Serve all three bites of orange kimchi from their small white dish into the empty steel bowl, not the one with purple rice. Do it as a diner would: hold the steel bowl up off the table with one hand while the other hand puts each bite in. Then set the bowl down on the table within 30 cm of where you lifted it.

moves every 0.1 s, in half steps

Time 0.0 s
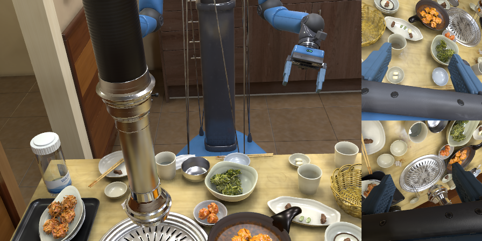C533 R450663545529586459593465491094e459640639 L581667537470555422405478521094e578645660

R500500500500500500460 L500500500500500500460
R506490490501506498460 L493496500495508485460
R516476475505514496460 L481490500490522463460
R526462459510524492500 L467484500484538443500
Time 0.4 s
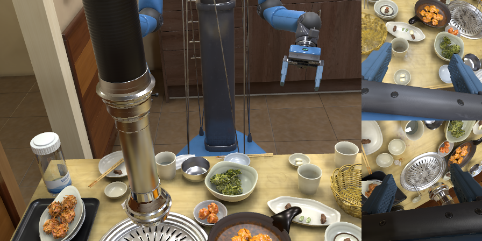C533 R452660541527587459591463483082e459639637 L579665537472556422405498533092e577645660

R533452445512532489460 L458480499481548426500
R537446438514536490460 L455480500479554418460
R538444436514538490460 L454478497480558416460
R540444438512540489467 L454476497482558417468
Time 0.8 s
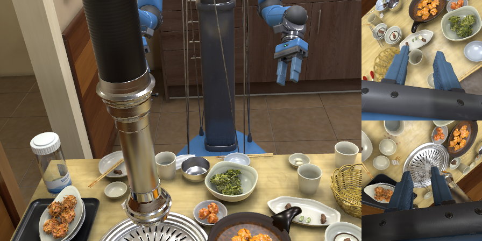C533 R461648527524589461579459455024e460632622 L569661537477561424445556562034e577645659

R540442438510540488500 L455476500483558418500
R539442439510538488500 L455476500483560418500
R537442438512538489500 L453476499485562419500
R538444436511538490500 L452478500487562420500
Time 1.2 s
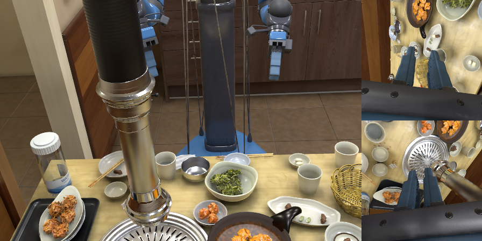C533 R468637515520590462561458433013e464622607 L560656537481564426509576564024e577645656

R538444436509538489500 L455478500487562420500
R533452448508534491500 L455478500489564420500
R524462463504526493500 L455476500491566421500
R513478480502514497500 L453476499493566422500
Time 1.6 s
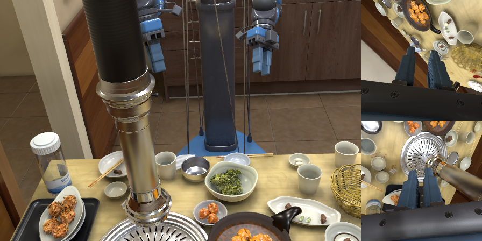C533 R475627503517591463539459417013e468610596 L550651536486568428577553535024e575644650

R504490493 L452476500493566422500
R500498500 L454478502493568422500
L455478500494570423500
L453476499499570423500
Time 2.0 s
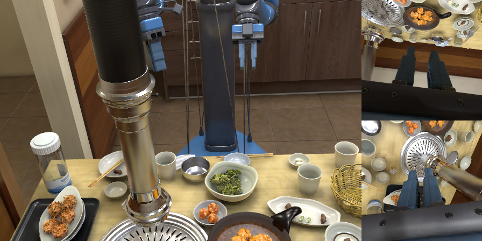C533 R476626502517591463538460417013e468608595 L538646536492572431597490479024e570643643

L453476499499570423500
L455478500500570426500
L455478500501572427500
L455476500502574426500
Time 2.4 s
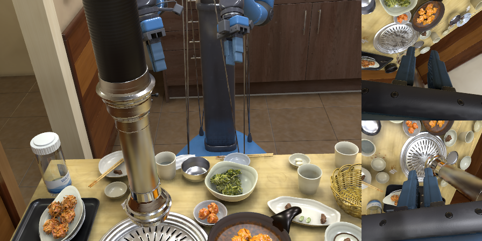C533 R476626502517591463538459417013e468609595 L528641536497575434553445435024e563640635

L454476502504574427500
L454476502505574429500
L455476500505574429500
L455478500507576429500
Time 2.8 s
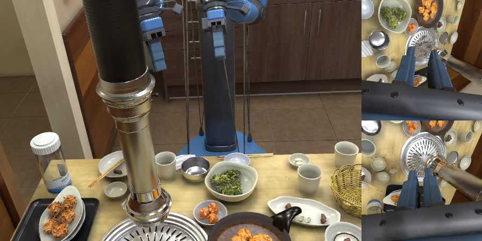C533 R476626502517591463538459417013e468609595 L518636536503578437476439424024e555636628

L453478499509576430500
L453476499510576433500
L455476500511576434500
L461478501511568441500
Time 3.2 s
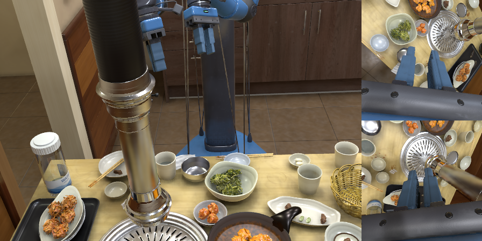C533 R476626502517591463538459417013e468609595 L508631536508580441416474453024e546630622

L468482501510556454500
L481490500506536473500
L493496500502514489500
hold
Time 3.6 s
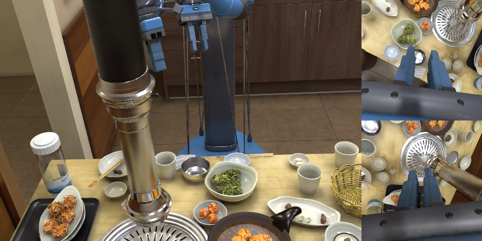C533 R476626502517591463538459417013e468609595 L504629536510581442404492472024e542627620

hold
L502500501
R500502500 L502502501
R500506500e500508500 L500506500e500508500
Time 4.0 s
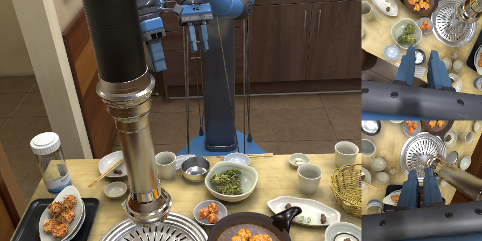C533 R476626502517591463538459417013e468609595 L504629536510581442404491472024e542627620

R499514502e500516500 L500512500e498514499
R500520500e500522500 L500520500e498522499
R500526500e500528500 L500526500e500528500
R500532500e500536500 L500534500e500534500
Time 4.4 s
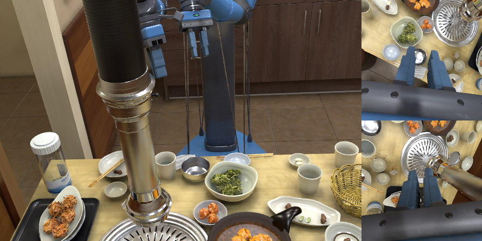C533 R476631502517591463538459417013e468613595 L504635536510581442404491472024e542632620

R500540500e500540500 L500540500e500540500
R500546500e501544503 L499546502e502544501
R500550500e501546503 L499550502e502544504
R502550501e500546504 L500550500e502544504
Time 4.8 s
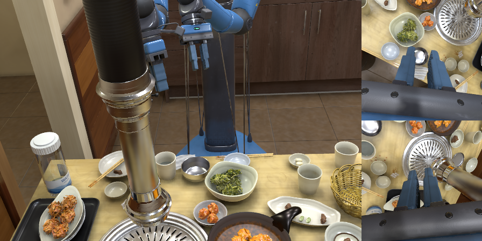C533 R476641502517591463538459417013e468623595 L504644536510581442404491472024e542641620

R501542503e501544503 L502542501e502542501
R500538500e500542500 L502538501e500540500
R500540500e500542500 L500540500e500540500
R500538500e500540500 L500538500e498540499
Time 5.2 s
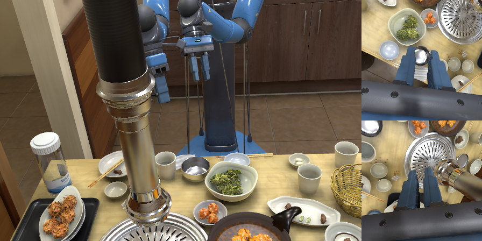C533 R476652502517591463538459417013e468632595 L504655536510581442404491472024e542650620

R500538500e500542500 L500538500e500540500
R500540500e500542500 L500540500e500542500
R499544502e501544503 L499544502e500542500
R500540500e500542500 L501540503e500540500
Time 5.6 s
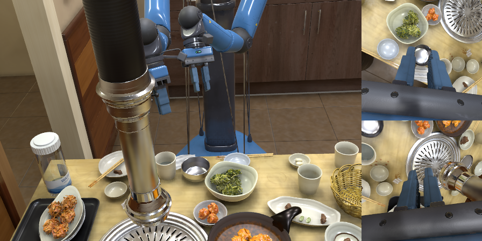C533 R476661502517591463538460417013e468642595 L504664536510581442404491472024e542660620

R500540500e500542500 L502540501e500540500
R502540501e500542500 L500540500e500540500
R502538501e500542500 L500540500e498540499
R500540500e500542500 L500540500e500542500
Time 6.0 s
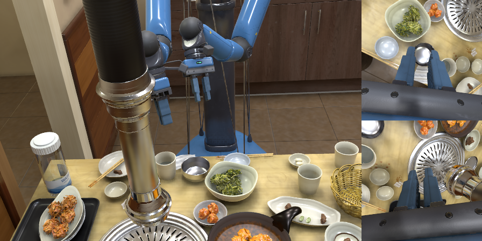C533 R476669502517591463538459417013e468651595 L504672536510581442404491472024e542669620

R500540500e500542500 L500540500e500542500
R499542502e500542500 L500542500e500542500
R500540500e500542500 L500540500e500540500
R500542500e500542500 L501542503e500540500
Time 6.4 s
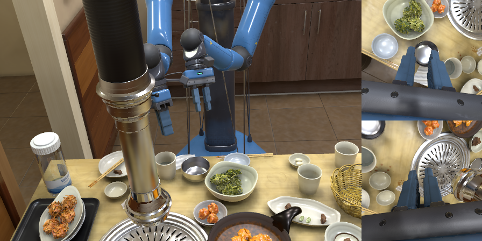C533 R476679502517591463538459417013e468660595 L504683536510581442404491472024e542678620

R500538500e500542500 L501540503e500540500
R499540502e500542500 L500540500e500540500
R500538500e500540500 L500538500e498538499
R500540500e502542501 L500538500e500540500
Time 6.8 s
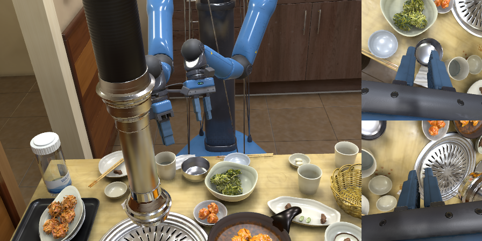C533 R476688502517591463538459417013e468669595 L504692536510581442404491472024e542687620

R500540500e502542501 L500540500e500540500
R502540501e502542501 L500540500e500540500
R502538501e500540500 L500540500e500540500
R500540500e500542500 L500540500e500540500
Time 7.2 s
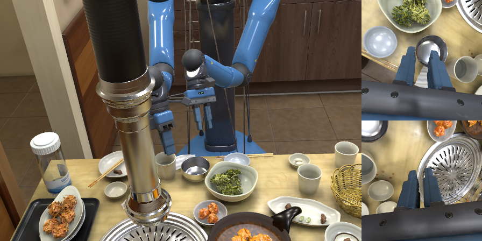C533 R476697502517591463538459417013e468678595 L504701536510581442404491472024e542696620

R500540500e500542500 L502540501e500542500
R499540502e500542500 L501540503e500542500
R499540502e500542500 L499540502e500540500
R500540500e500542500 L500540500e500540500
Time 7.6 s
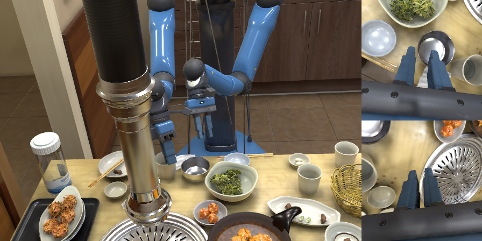C533 R476707502517591463538459417013e468687595 L504710536510581442404491472024e542706620

R500540500e500542500 L500540500e500540500
R500538500e500540500 L500538500e498540499
R500532500e501538498 L500532500e498538496
R500524500e499532497 L500524500e496532495
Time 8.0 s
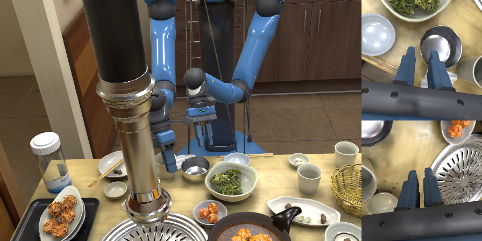C533 R476714502517591463538459417013e468696595 L504717536510581442404491472024e542714620

R502518501e501524498 L500518500e497522498
R502510501e500512500 L500510500e500512500
hold
R499502502 L501502503
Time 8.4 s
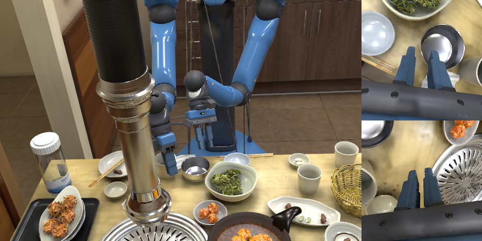C533 R476716502517591463538459417013e468699595 L504719536510581442404491472024e542718620

hold
hold
R500500500
L501502498
L501512487
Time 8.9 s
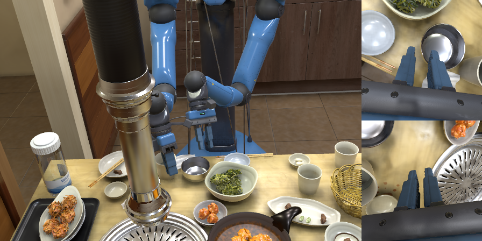C533 R476716502517591463538459417013e468699595 L504720536509581442404491472024e542718620

L503524476
L505534470
L506538468
L504534474
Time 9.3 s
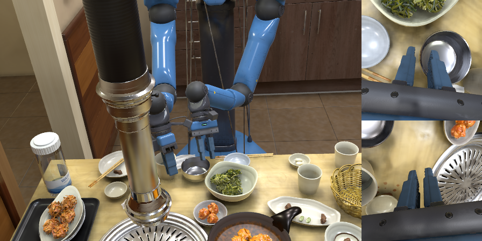C533 R476717502517591463538459417013e468699595 L505728529510581442404491472024e543718618

L503528481
L504520486
L504514490
L500508496
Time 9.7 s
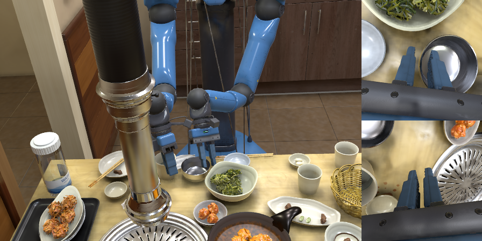C533 R476717502517591463538459417013e468699595 L506732526510581442404491472024e544718618

hold
hold
L500498500500500500476
hold
hold
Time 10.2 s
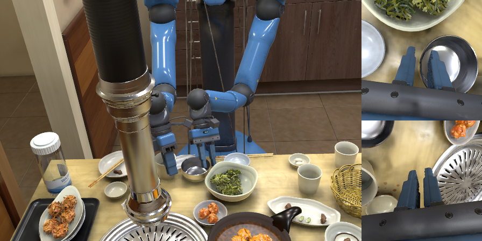C533 R476717502517591463538459417013e468699595 L506732526510581442404491472023e544718618

hold
hold
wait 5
L499498502
hold
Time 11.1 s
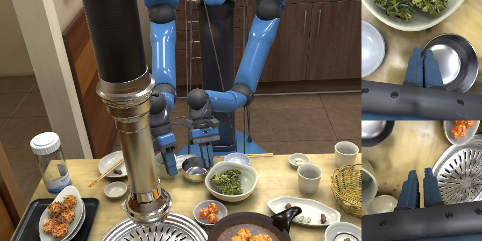C533 R476717502517591463538459417013e468699595 L506732526510581442404491472007e544718618

hold
hold
L500480500
L500458500
L502436501
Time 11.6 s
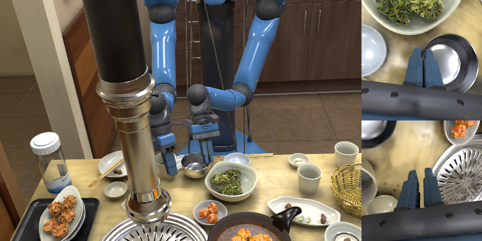C533 R476717502517591463538459417013e468699595 L506726526510581442404491472007e543717616

L506422499500502500500
L525420487500506500500
L545430474500508500500
L566458464500508500500
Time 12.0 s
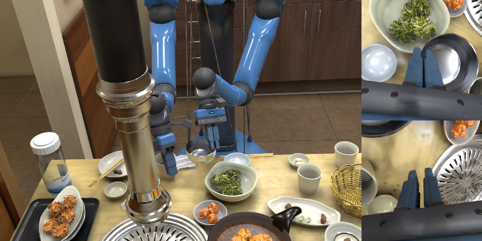C533 R476717502517591463538459417013e468699595 L513710522507581442403491477007e543712610

R504500498 L582484457500508500500
R516502489 L587496453500510500500
R532504480 L587498453500510500500
R550508470500494500500 L586498455497508501500
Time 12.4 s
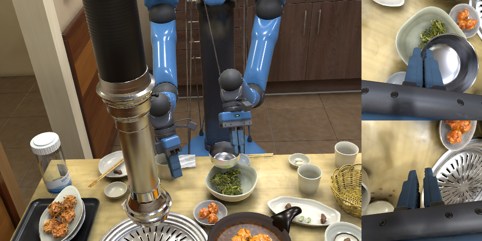C533 R481718499517591463538460417013e470698594 L532709512503581441402491484007e553712604

R561512463500486500500 L585500457497508501500
R559510464498486499500 L578500459500508500500
R550508470498492499500 L567498465500506500500
R536504478499496502500 L549498475
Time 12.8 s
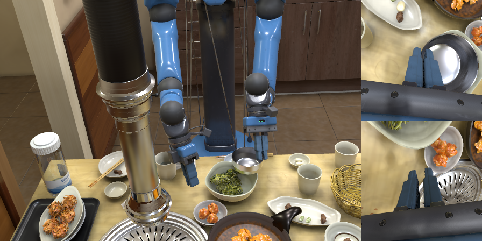C533 R492720492520591465544459420013e475690589 L546709504500581441401491489007e562711600

R523502486 L532498483
R512500493498500499500 L516498494
L503498499
hold
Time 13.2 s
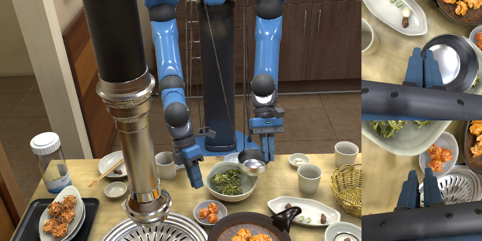C533 R495720490520591464545459421013e477688588 L551709502500581441401491489007e564710599

hold
R502516497
R505534489
R507542485
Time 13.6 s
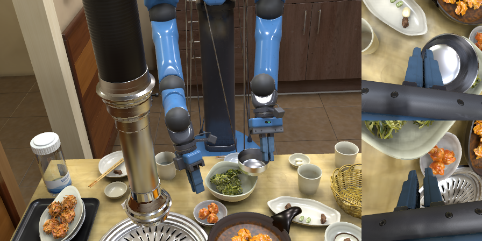C533 R496725488520591464545459421013e477687587 L551709502500581441401491489007e564710599

R508542484
R509536486
R508530488
R505522492
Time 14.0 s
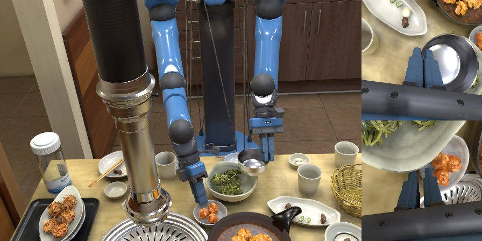C533 R498734485520591465545459421013e478684586 L551709502500581441401491489007e564710599

R503514495
R501508498
R500502500
hold
R500498500500500500487
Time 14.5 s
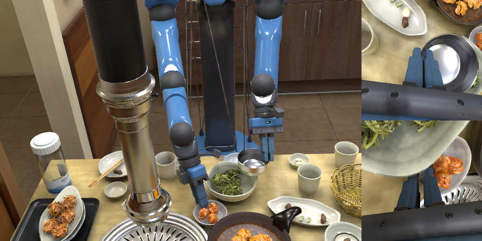C533 R498735485520591464545459421013e478683585 L551709502500581441401491489007e564710599

hold
hold
hold
hold
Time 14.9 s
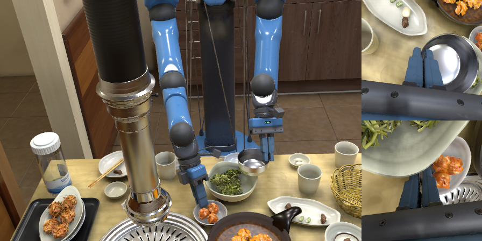C533 R498735485520591464545459421007e478682585 L551709502500581441401491489007e564710599

hold
hold
hold
R490498512
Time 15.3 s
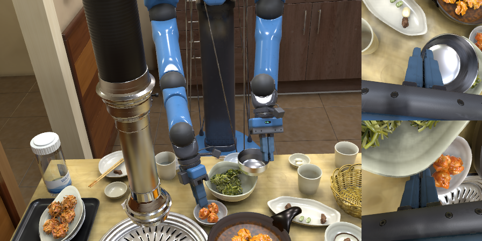C533 R498735485520591465545459421006e478682585 L551709502500581441401491489007e564710599

R478498524
R469500535
R467498541
R466498542
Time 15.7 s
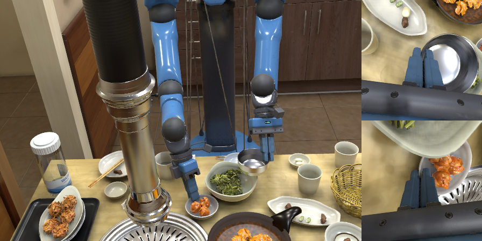C533 R491735493520591464545459421006e475694591 L551709502500581441401491489007e564710599

R468500539
R475500529
R483498520500500500510
R491498511500500500508
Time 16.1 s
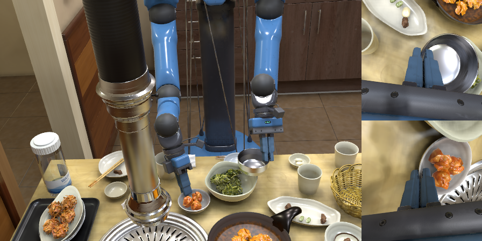C533 R486735498520591464545459421006e472702597 L551709502500581441401491489007e564710599

hold
hold
hold
hold
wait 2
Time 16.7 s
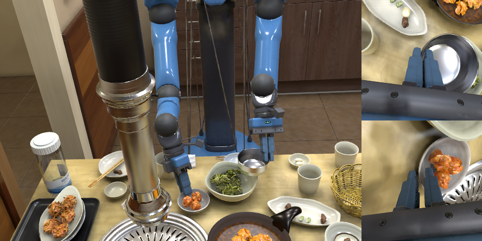C533 R486735499520591464545459421014e472702597 L551709502500581441401491489007e564710599

R496486507502508497500
R495472511503516492500
R496472510505530484500
R496480507508546477523
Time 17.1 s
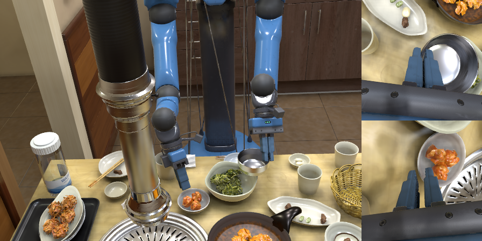C533 R485730500522590463526458413014e471703597 L551709502500581441401491489007e564710599

R498482503510552473500
R501482503510552473500
R499480502507552474500
R500482500507554474500
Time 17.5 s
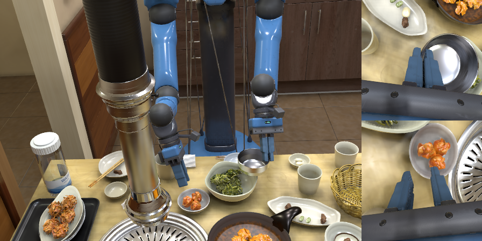C533 R485726501525588460481464409037e470704599 L551709502500581441401491489007e564710599

R501482498510554473500
R502484497510552473500
R504484493508552472500
R506486490508554472500
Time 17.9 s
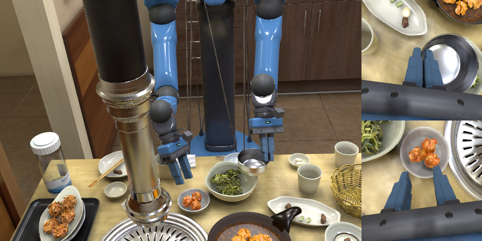C533 R485723500526586455440478423037e470704599 L551709502500581441401491489007e564710599

R508490488509552475500
R508492488509550475500
R509494486508546477500
R508494484506538483500
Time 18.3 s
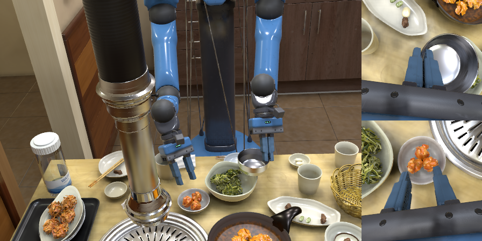C533 R487721497524584452414496450037e471704598 L551709502500581441401491489007e564710599

R512496481504522490500
R512498481500510496500
R508498488
hold
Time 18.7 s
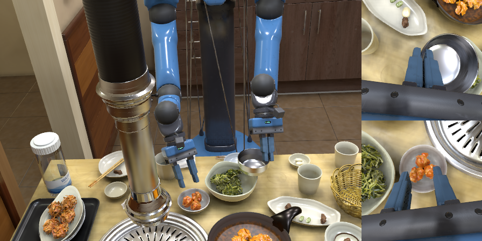C533 R489721493523584451410500457037e472701596 L551709502500581441401491489007e564710599

hold
hold
hold
R507510485500500500497
R512522470
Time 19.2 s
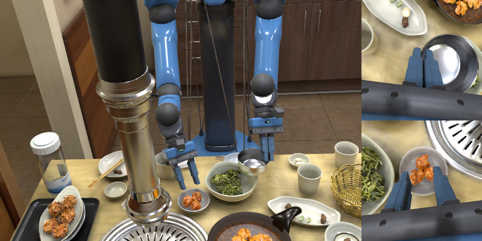C533 R490722492524584451410500456037e473700596 L551709502500581441401491489007e564710599

R515532465
R514538466
R513534473
R510530480
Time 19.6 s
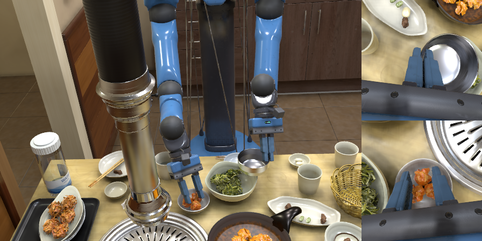C533 R493730484524584451410500456034e474695592 L551709502500581441401491489007e564710599

R508524488
R505516492
hold
hold
hold
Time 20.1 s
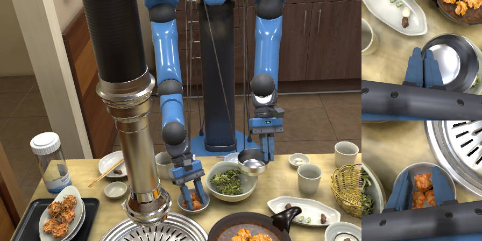C533 R494733483524584451410500456034e475693591 L551709502500581441401491489007e564710599

R500500500500500500495
hold
hold
R500498500500500500495
hold
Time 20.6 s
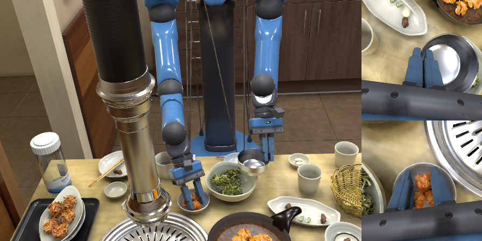C533 R494734482524584451410500456031e475693591 L551709502500581441401491489007e564710599

R499498502500500500495
hold
hold
R500500500
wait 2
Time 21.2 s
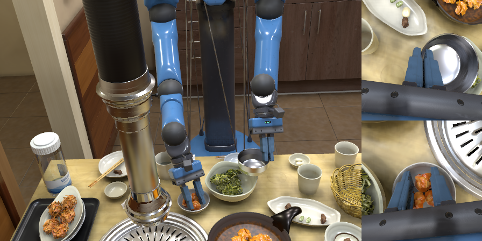C533 R494734482524584451410500456031e475693591 L551709502500581441401491489007e564710599

R500474500
R500444500
R502416501
R501400503
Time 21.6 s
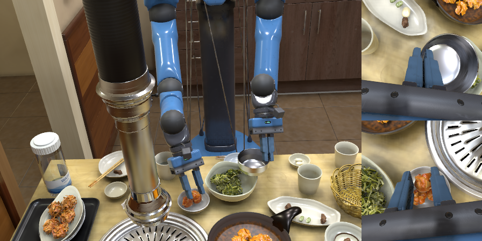C533 R494720482524584451410500456031e475691589 L551709502500581441401491489007e564710599

R503392502
R511394505500496500500
R535408513497482501500
R556428519492466502500
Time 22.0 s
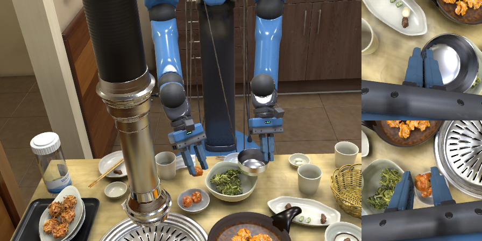C533 R499699484528583451415498448031e476683586 L551709502500581441401491489007e564710599

R566456523486450503500
R567480526485440505500
R567494526485438505500
R567496526483438504500
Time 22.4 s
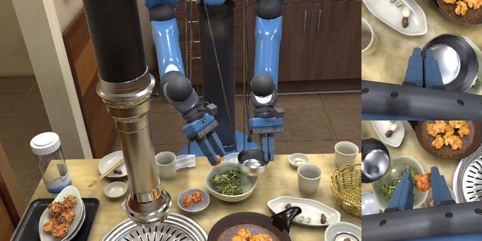C533 R512694489543580457441489420031e479683586 L551709502500581441401491489007e564710599

R567498529485436502500
R564498529485438505500
R564500529485438505500
R563504528485438505500
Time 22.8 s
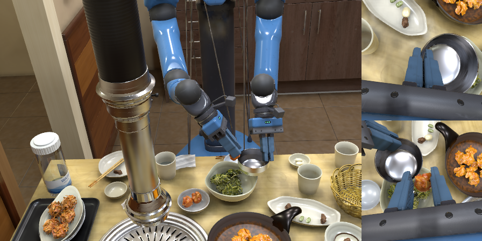C533 R528694496559577475491476403031e482680585 L551709502500581441401491489007e564710599

R561512527483438504500
R560522524483440504500
R555538518489454502500
R546550513493472503500
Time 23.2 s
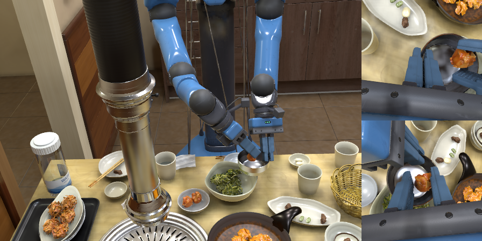C533 R541701501564577492529467410030e487672583 L551709502500581441401491489007e564710599

R529546507496486502500
R516532501497496501510
R506516499498500499506
hold
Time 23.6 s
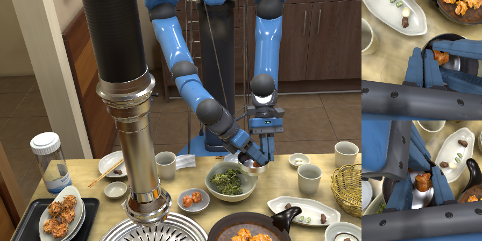C533 R545708501564577493532465412040e489671583 L551709502500581441401491489007e564710599

hold
hold
hold
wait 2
R492478502
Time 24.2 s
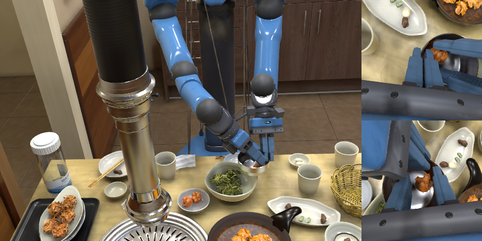C533 R545708501564577493532465412036e489671583 L551709502500581441401491489007e564710599

R480458502
R457446501502502501500
R436444500502506501504
R418458495503512502500
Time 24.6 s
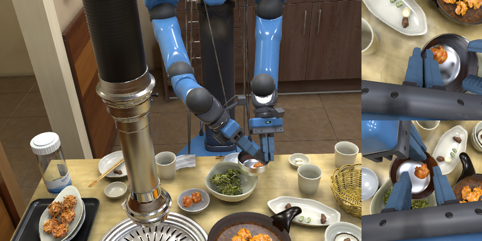C533 R538698501563577492531466411036e485672582 L551709502500581441401491489007e564710599

R406480492507518504500
R399492491506522506500
R399498491506524506500
R401502492507524504500
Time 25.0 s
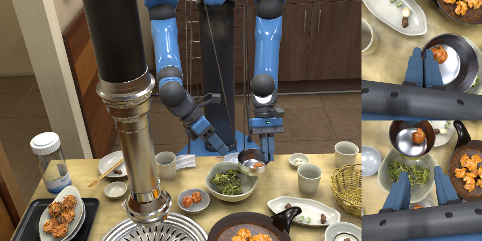C533 R516694499559580486519470406040e475676582 L551709502500581441401491489007e564710599

R398502492506524506500
R399508491506524506500
R406522492506524506500
R426548493506520506500
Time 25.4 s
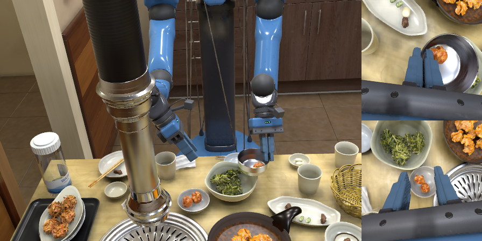C533 R492697497552583479500475403040e465679583 L551709502500581441401491489007e564710599

R448570496505514503500
R473574497502508501500
R491564499
R499548502
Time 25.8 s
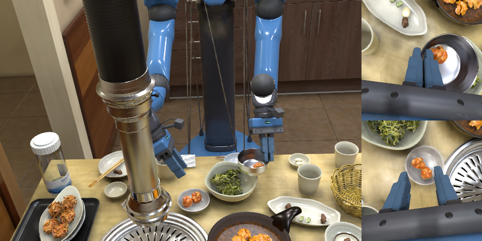C533 R485712496549584477493477403040e463685586 L551709502500581441401491489007e564710599

R499532502
R499516502
R500502500
hold
hold
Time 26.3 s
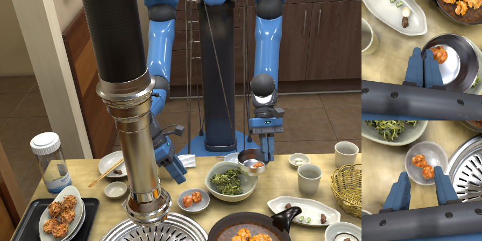C533 R484716496549584477493477403040e463687587 L551709502500581441401491489007e564710599

hold
hold
R500496500
hold
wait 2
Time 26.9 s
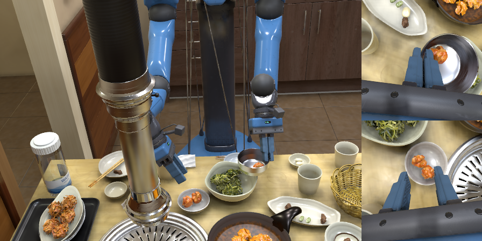C533 R484716496549584477493477403040e463686587 L551709502500581441401491489007e564710599

R515510498500500500497
R532524494500500500497
R537534490
R536538488
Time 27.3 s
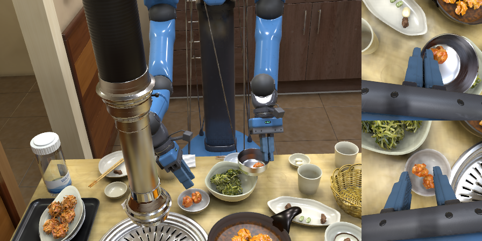C533 R491722494549584477493477403037e465686587 L551709502500581441401491489007e564710599

R528536489
R519532493
R513524494
R510516495
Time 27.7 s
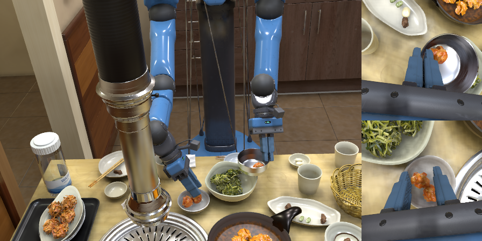C533 R495729493549584477493477403037e468685586 L551709502500581441401491489007e564710599

R505514492
R500516488
R498518485
R497520486
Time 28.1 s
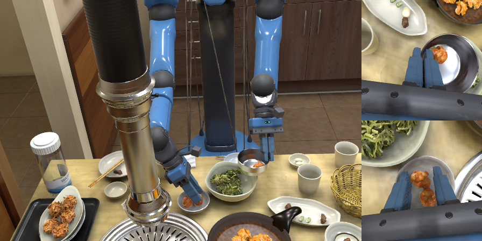C533 R495732490549584477493477403038e468680584 L551709502500581441401491489007e564710599

R498512492
hold
hold
R499498502500500500495
hold
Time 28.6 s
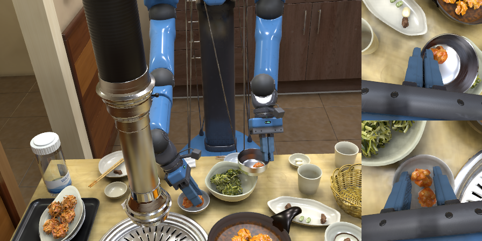C533 R495734489549584477493477403037e468676582 L551709502500581441401491489007e564710599

hold
hold
R502498501500500500495
hold
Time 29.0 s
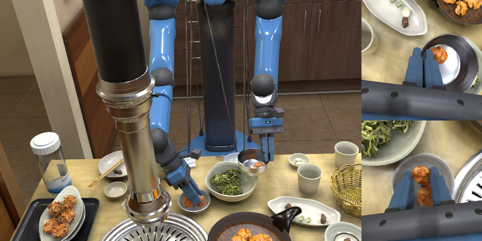C533 R495733489549584477493477403028e468677582 L551709502500581441401491489007e564710599

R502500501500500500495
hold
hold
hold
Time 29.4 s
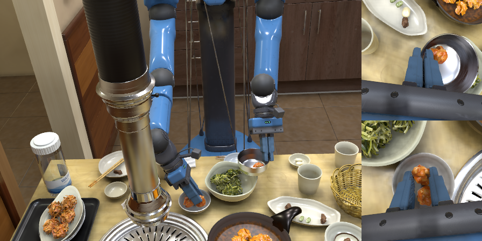C533 R495733489549584477493477403027e468677582 L551709502500581441401491489007e564710599

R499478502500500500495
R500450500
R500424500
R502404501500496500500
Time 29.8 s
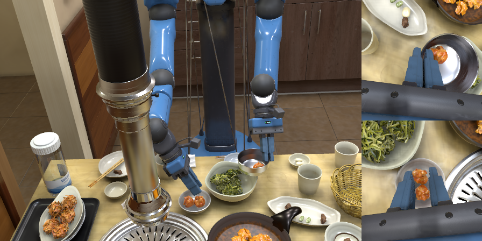C533 R495721489549584477493477403023e468678583 L551709502500581441401491489007e564710599

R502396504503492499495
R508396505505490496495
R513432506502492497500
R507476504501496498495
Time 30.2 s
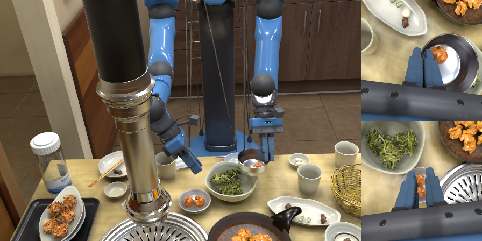C533 R497704490551584481499479402012e468669580 L551709502500581441401491489007e564710599

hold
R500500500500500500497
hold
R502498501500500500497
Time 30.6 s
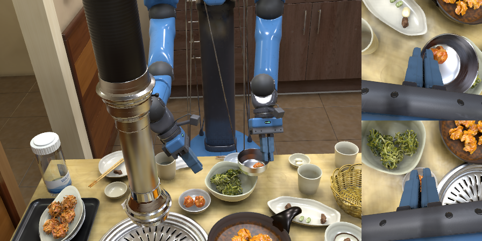C533 R497704490552584482499479402001e468668580 L551709502500581441401491489007e564710599

hold
hold
hold
R482504505500502500500
R465512511499506497500
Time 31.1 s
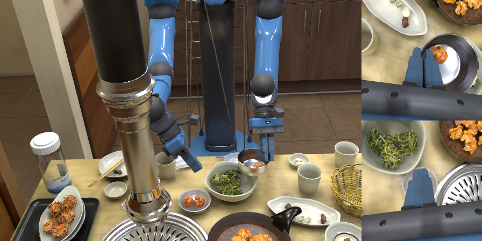C533 R497704490552584482499479402000e468670580 L551709502500581441401491489007e564710599

R448538512497518493500
R440562512496530491536
R443568511496530491500
R453558510498522492500
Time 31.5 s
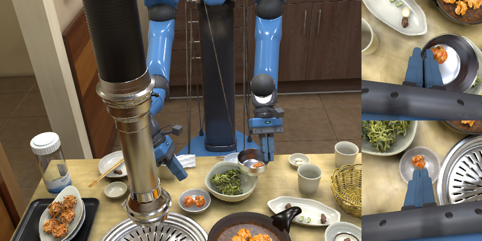C533 R484715493552580470479478405000e461687588 L551709502500581441401491489007e564710599

R466542509499512494500
R477528507
R491514504
hold
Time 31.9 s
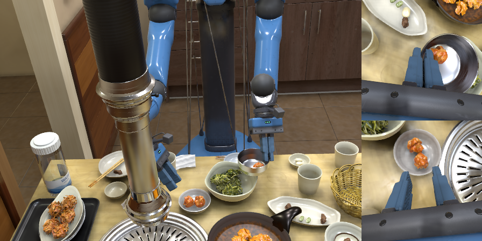C533 R478722494552579467474478406036e459693591 L551709502500581441401491489007e564710599

hold
hold
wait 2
R506502499503504495500
R512504496508508491500
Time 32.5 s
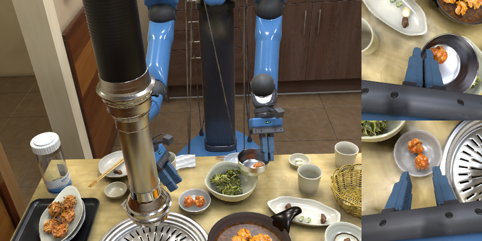C533 R479723494553578467473479406036e459693591 L551709502500581441401491489007e564710599

R514508492511512486500
R517512492511514483500
R525522487508508488500
R534534484
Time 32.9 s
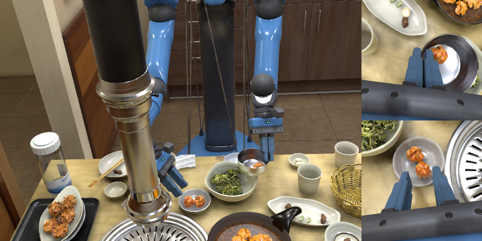C533 R484727491558575469464490407036e459690589 L551709502500581441401491489007e564710599

R531536484
R524530489
R517522492
R513514494
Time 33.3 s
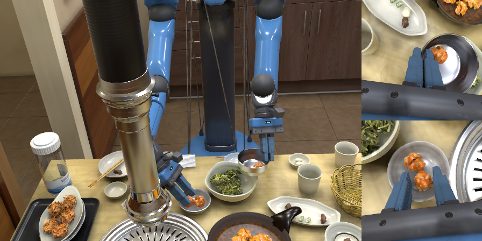C533 R489733489558575469464490407036e462686587 L551709502500581441401491489007e564710599

R507506497
hold
hold
R499500502500502500495
hold
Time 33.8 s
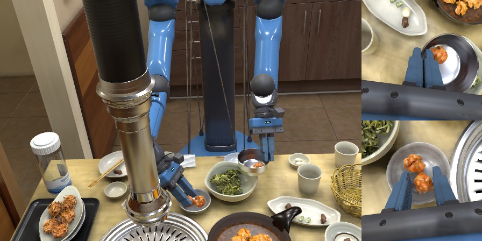C533 R490734489558575468463490408036e463686587 L551709502500581441401491489007e564710599

hold
hold
R500498500500500500495
hold
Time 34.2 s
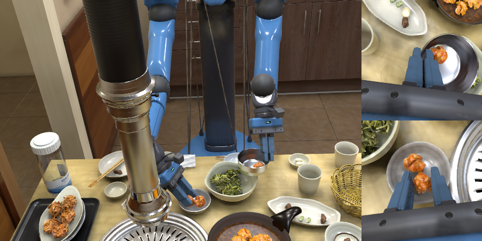C533 R490734489558575468463490408031e463686587 L551709502500581441401491489007e564710599

hold
hold
R500474500500500500495
R500444500
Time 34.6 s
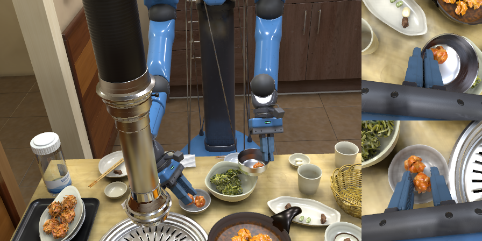C533 R490730488558575468463490408030e463686587 L551710502500581441401491489007e564710599

R499418502500498500500
R501400503502498501500
R503392502503496502500
R510394504506494502500
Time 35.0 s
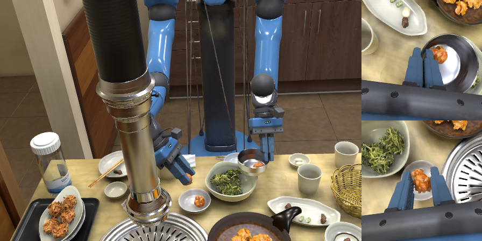C533 R490708489558576471465491407030e463682585 L551709502500581441401491489007e564710599

R532406513508494503500
R557424522508494505500
R582452531507494504500
R596478535508494503500
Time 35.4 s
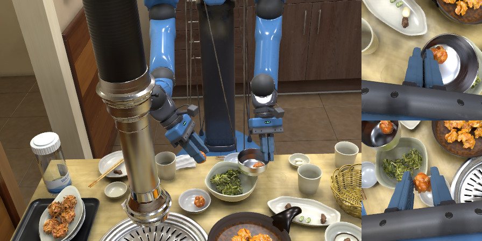C533 R504694494557579477469495405030e469675582 L551709502500581441401491489007e564710599

R601498538508494503500
R602500537508496503500
R602510537506496502500
R597520531503496502500
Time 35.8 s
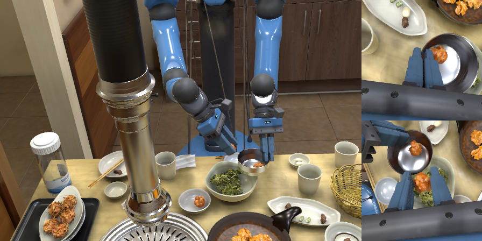C533 R527696502556582483472499404030e481679584 L551709502500581441401491489007e564710599

R577534521
R555546511
R531544503501500498500
R515532498500500500510
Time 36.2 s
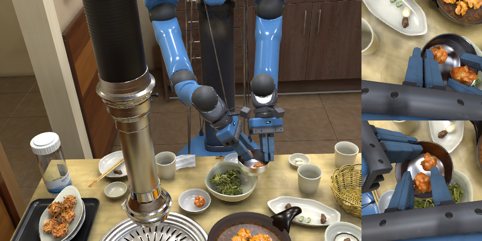C533 R537705504555582485473500404030e488682587 L551709502500581441401491489007e564710599

R506516499500500500506
R502504501
hold
hold
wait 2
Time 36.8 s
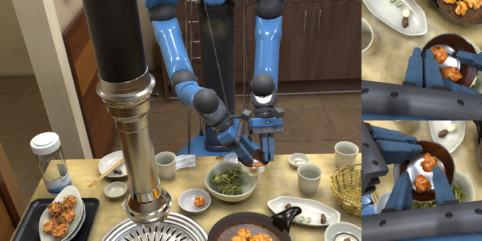C533 R538706504555582484473500404036e488683587 L551709502500581441401491489007e564710599

hold
R499500502
hold
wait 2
R492480502
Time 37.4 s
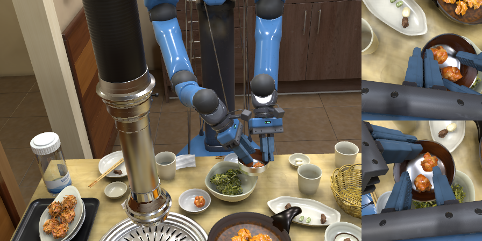C533 R538706504555582485473500404036e488683587 L551709502500581441401491489007e564710599

R478462500499498502500
R453460492495490511500
R432468480490482522500
R427480477486474534500
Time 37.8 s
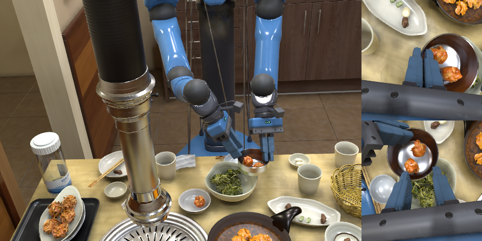C533 R526698501547587485483492402036e485677584 L551709502500581441401491489007e564710599

R431494478484468540500
R436500478482466543500
R435500475480466542500
R435504475480464542500
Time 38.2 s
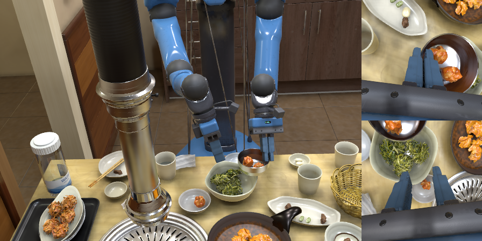C533 R511699495522596481514478403036e485669581 L551709502500581441401491489007e564710599

R435510475482464543500
R440518476481466545500
R447530476480466542500
R458548480481468540500
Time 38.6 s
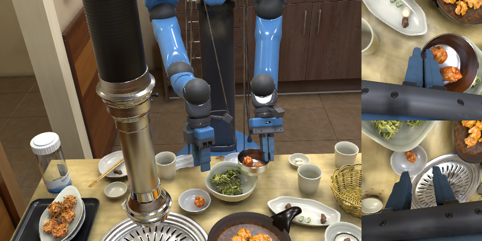C533 R498704490497595470546475415036e486671582 L551709502500581441401491489007e564710599

R469558485483470539500
R484562492488480526500
R494560498494492510500
R499546502498498503500
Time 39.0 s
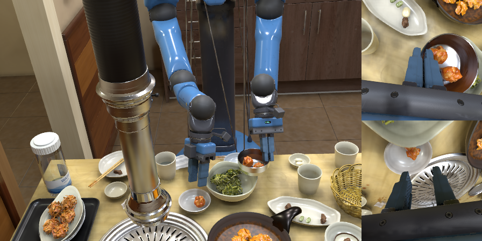C533 R495718489487592463560478423036e487682586 L551709502500581441401491489007e564710599

R502530501
R502514501
hold
R500500500
hold
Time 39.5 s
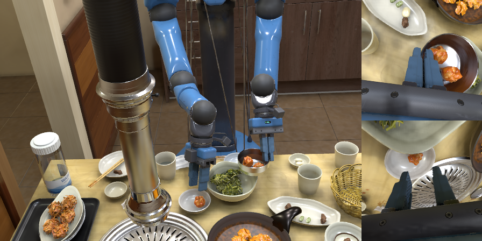C533 R495720488486592463560478423036e487683587 L551709502500581441401491489007e564710599

R500502500
R497514498
R494530494
R494542494
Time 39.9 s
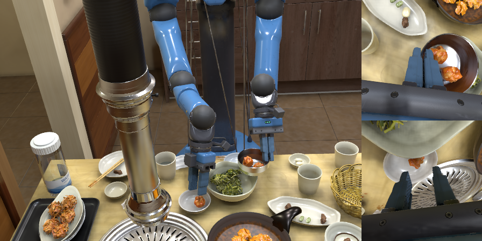C533 R495724488486592463560478423036e487683587 L551709502500581441401491489007e564710599

R496544495
R498540496
R499532497
R498522499
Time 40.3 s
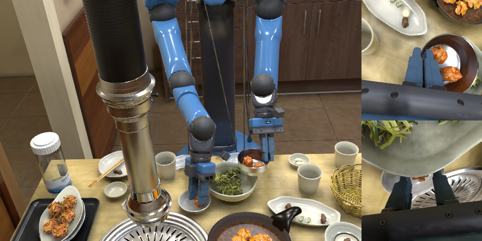C533 R494734487486592463560478423036e486683587 L551709502500581441401491489007e564710599

R498516499
R500508500
hold
hold
R500498500500500500495
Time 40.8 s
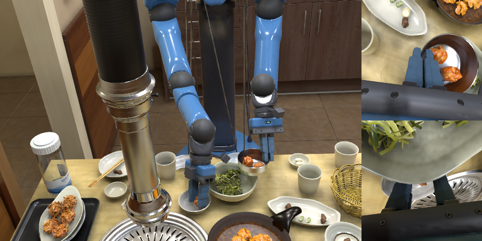C533 R494735487486592463560478423036e486684587 L551709502500581441401491489007e564710599

hold
hold
hold
hold
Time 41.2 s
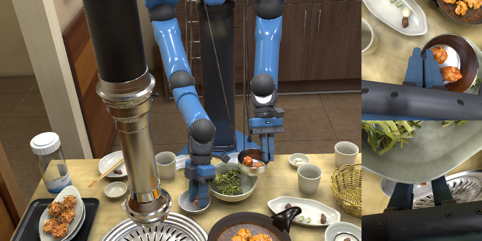C533 R494735486486592463560478423032e486683587 L551709502500581441401491489007e564710599

R499500502500500500495
hold
R500500500500500500495
hold
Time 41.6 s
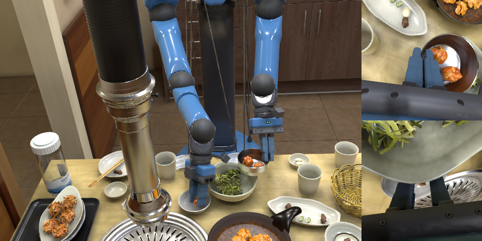C533 R494735486486592463560478423028e486683587 L551709502500581441401491489007e564710599

R500500500500500500495
hold
hold
R501478503
R502452501
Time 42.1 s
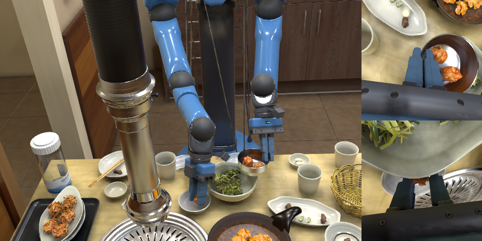C533 R494732487486592462560478423027e486684587 L551710502500581441401491489007e564710599

R503424499502502494500
R503406502504506483500
R507400504508510469500
R516400505512514458500
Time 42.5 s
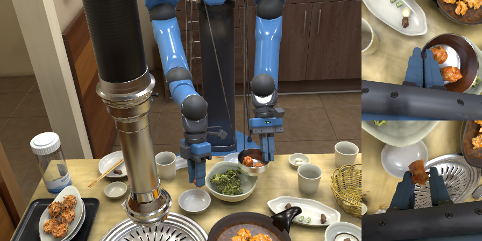C533 R495712487500594466551471419027e484678584 L551709502500581441401491489007e564710599

R540408511514516452500
R565422517513516449500
R587450524512516451500
R600474528514516452500
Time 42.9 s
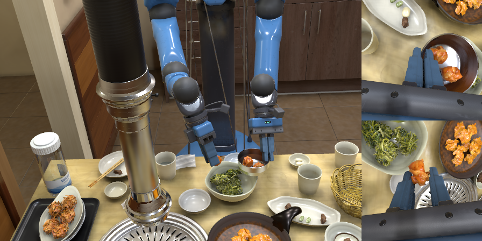C533 R511698491531591474529465411027e482670581 L551709502500581441401491489007e564710599

R607494530513514456500
R604502526509512463500
R584518520505508477500
R562526514502504489500
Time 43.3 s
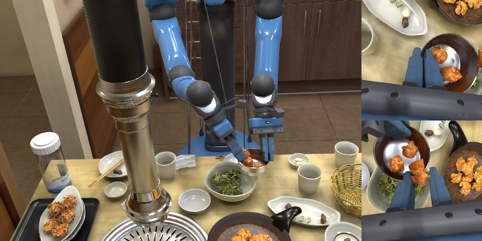C533 R531700496549584476514466407027e486676584 L551709502500581441401491489007e564710599

R539528506
R519526500500500500510
R506516499500500500506
hold
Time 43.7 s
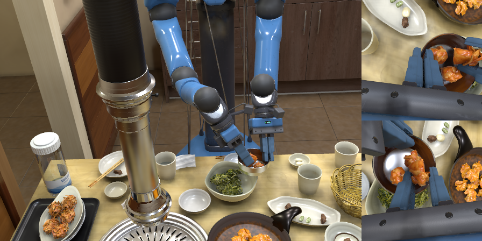C533 R535705496549584476513466407028e489678585 L551709502500581441401491489007e564710599

hold
hold
hold
hold
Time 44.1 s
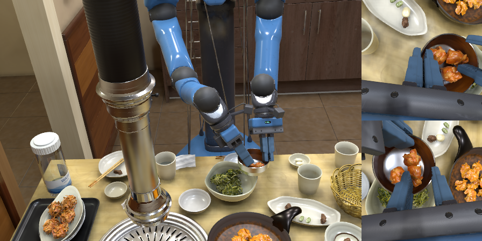C533 R535705496549584476513466407033e489678585 L551709502500581441401491489007e564710599

hold
R488480504
R473464509
R445464512498498503500
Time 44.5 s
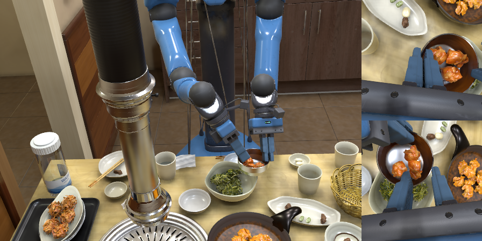C533 R532701497549584476513466407033e487678585 L551710502500581441401491489007e564710599

R419474515495494508495
R402486513492490516500
R396498514490488522500
R396502514488486523500
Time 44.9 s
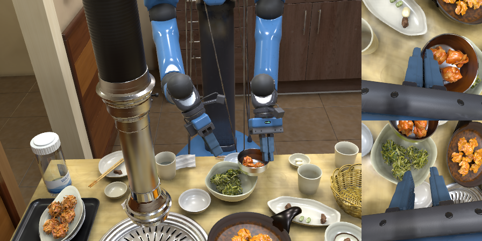C533 R509697501540588473525462411028e479683586 L551709502500581441401491489007e564710599

R396504514487486525495
R397514513488486526500
R404530513488486526495
R427556510488488523500
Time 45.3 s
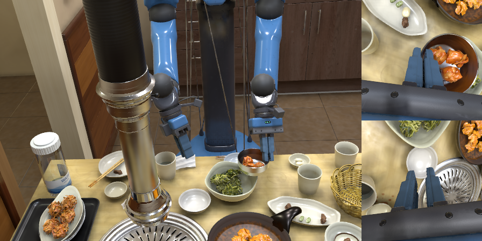C533 R487702503526591468541459419018e472690589 L551709502500581441401491489007e564710599

R454576506491490518495
R477578502495494511500
R493568500497498505500
R499550502
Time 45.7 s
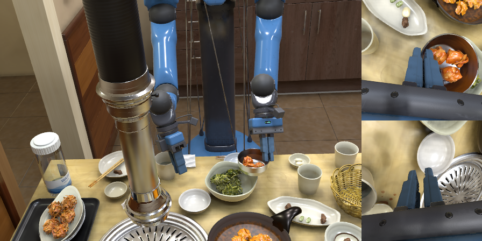C533 R483718504521591465548459422013e470700595 L551709502500581441401491489007e564710599

R500532500
R500516500
hold
hold
hold
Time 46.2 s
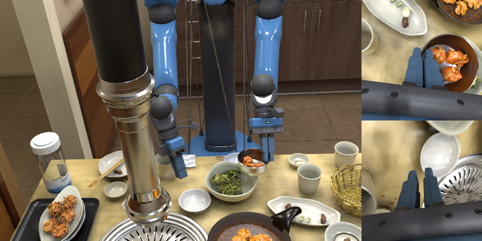C533 R483722504521591465547459422013e470702597 L551709502500581441401491489007e564710599

R503514495
R506530490
R510538488
R511540486
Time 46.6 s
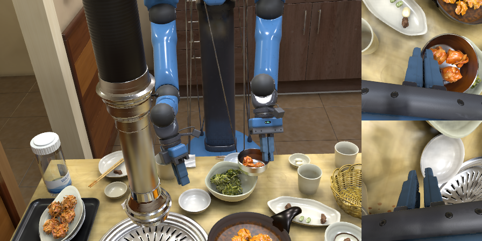C533 R484727502521591465547459422013e471702597 L551709502500581441401491489007e564710599

R509536486
R508530488
R505520492
R503514495
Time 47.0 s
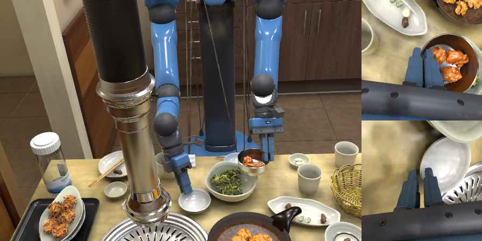C533 R486735499521591465547459422013e472701596 L551709502500581441401491489007e564710599

hold
hold
R500498500500500500487
hold
hold
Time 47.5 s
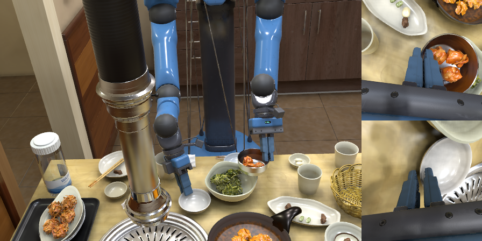C533 R486735498521591465548459422013e472701596 L551709502500581441401491489007e564710599

hold
hold
hold
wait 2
R509498489
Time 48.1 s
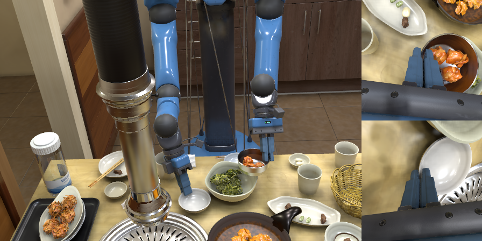C533 R486735498521591465548459422006e472701596 L551709502500581441401491489007e564710599

R519498477
R529500469
R534500462
R533500459
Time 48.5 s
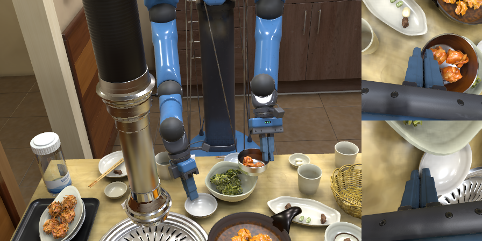C533 R492735492521592466548460422006e475693591 L551709502500581441401491489007e564710599

R531500463
R524500473
R516500482500500500510
R508500491500500500509
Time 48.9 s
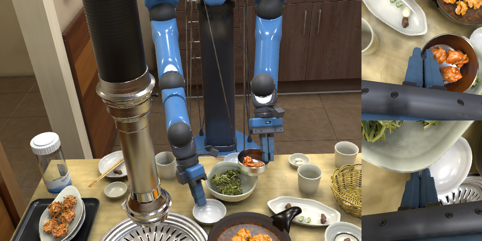C533 R497735486521592466548460422005e478682585 L551709502500581441401491489007e564710599

hold
hold
hold
hold
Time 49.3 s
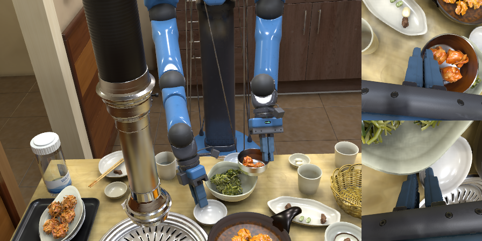C533 R498735485521592466548460422015e478681585 L551709502500581441401491489007e564710599

hold
hold
R496480507499504497500
R491462514502510494500 L496498502
R488456519508522488500 L484498511
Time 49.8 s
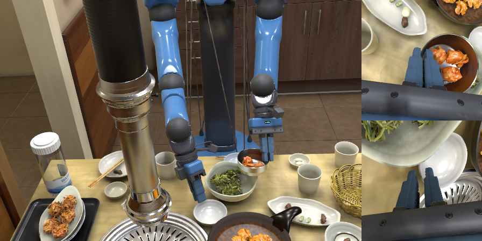C533 R496730487522591465541459419015e477685586 L550709502500581441401491489007e564710599

R487456520513536480500 L468498520
R482460521515542476500 L448498529500498500500
R477464518513540475531 L431498537500494500500
R470472517511534479500 L421498542500492500500
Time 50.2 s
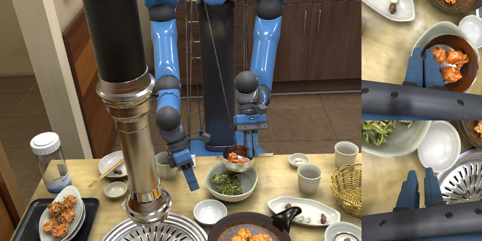C533 R492722491528590467508463407015e473688588 L537709509502581441401492486007e558712602

R469482516510526485500 L416498546500490500500
R471490512505514492500 L413498547500490500500
R477496509 L415500548501490503500
R487500506 L416504546501492503500
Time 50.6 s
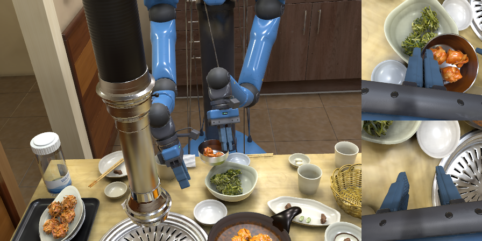C533 R486720493530590467497467406046e469690589 L521709518505581441403491479007e548712607

L420512544500492500500
R500498500 L435534535500492500500
L456556524500492500500
L477564514
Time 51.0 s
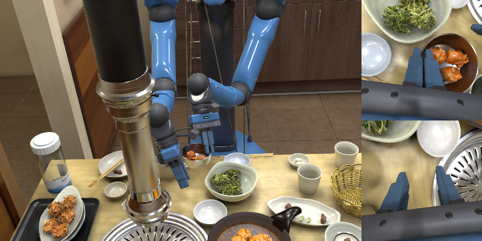C533 R486720493530590467497467406046e469690589 L506719526510581442404492472007e541713613

L492560505
L499552502
L502540501
L500530500
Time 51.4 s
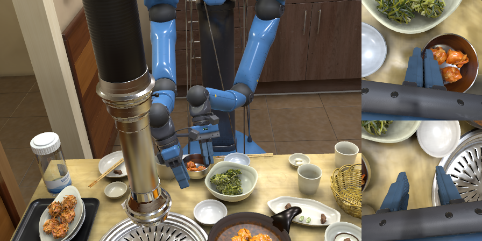C533 R486720493530590467498467406046e469690589 L506730526510581442404492473007e544717617

L500520500500498500512
L500510500
hold
hold
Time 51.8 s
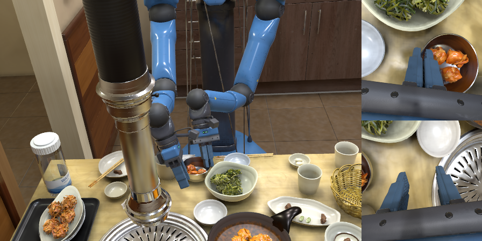C533 R486720493530590467498467406046e469690589 L506732526510581442404492472012e544718618

L501498503
hold
hold
L500500500
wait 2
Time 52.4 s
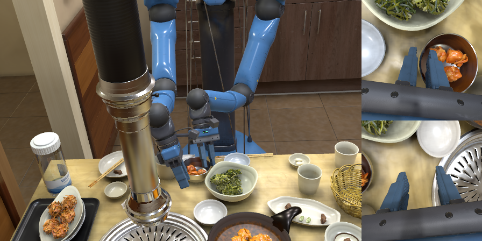C533 R486720493530590467498467406046e469690589 L506732526510581442404492472019e544718618

L498482511
L497462524
L495442535
L494428539
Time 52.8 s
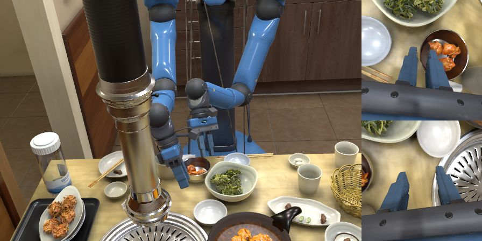C533 R486720493530590467498467406046e469690589 L505722532510581442404491472019e543717618

L495426535
L494434527500500500526
L495450518
L497466512
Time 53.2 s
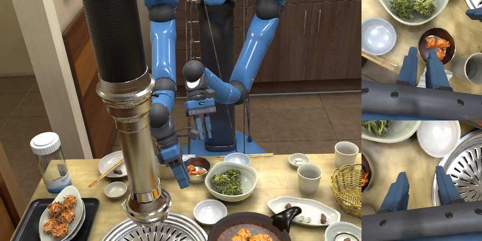C533 R486720493530590467498467406046e469690589 L504710537510581442404491472020e539714617

L500482507
hold
hold
hold
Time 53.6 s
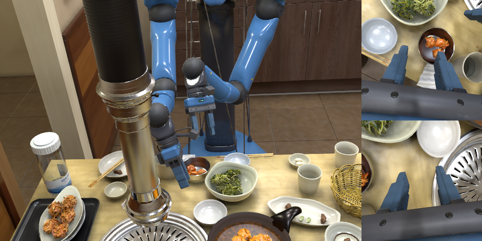C533 R486720493530590467498467406046e469690589 L504708538510581442404491472045e538714617

hold
hold
hold
hold
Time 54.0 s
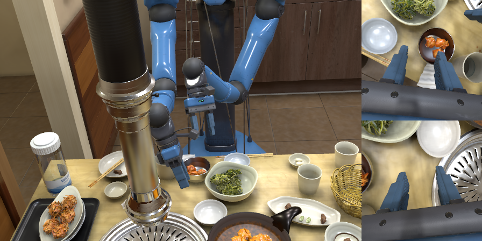C533 R486720493530590467498467406046e469690589 L504708538510581442404491472045e538714617

hold
hold
hold
hold
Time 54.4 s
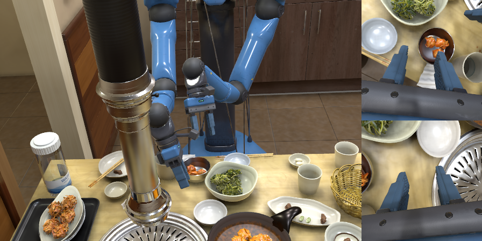C533 R486720493530590467498467406046e469690589 L504708538510581442404491472045e538714617

done
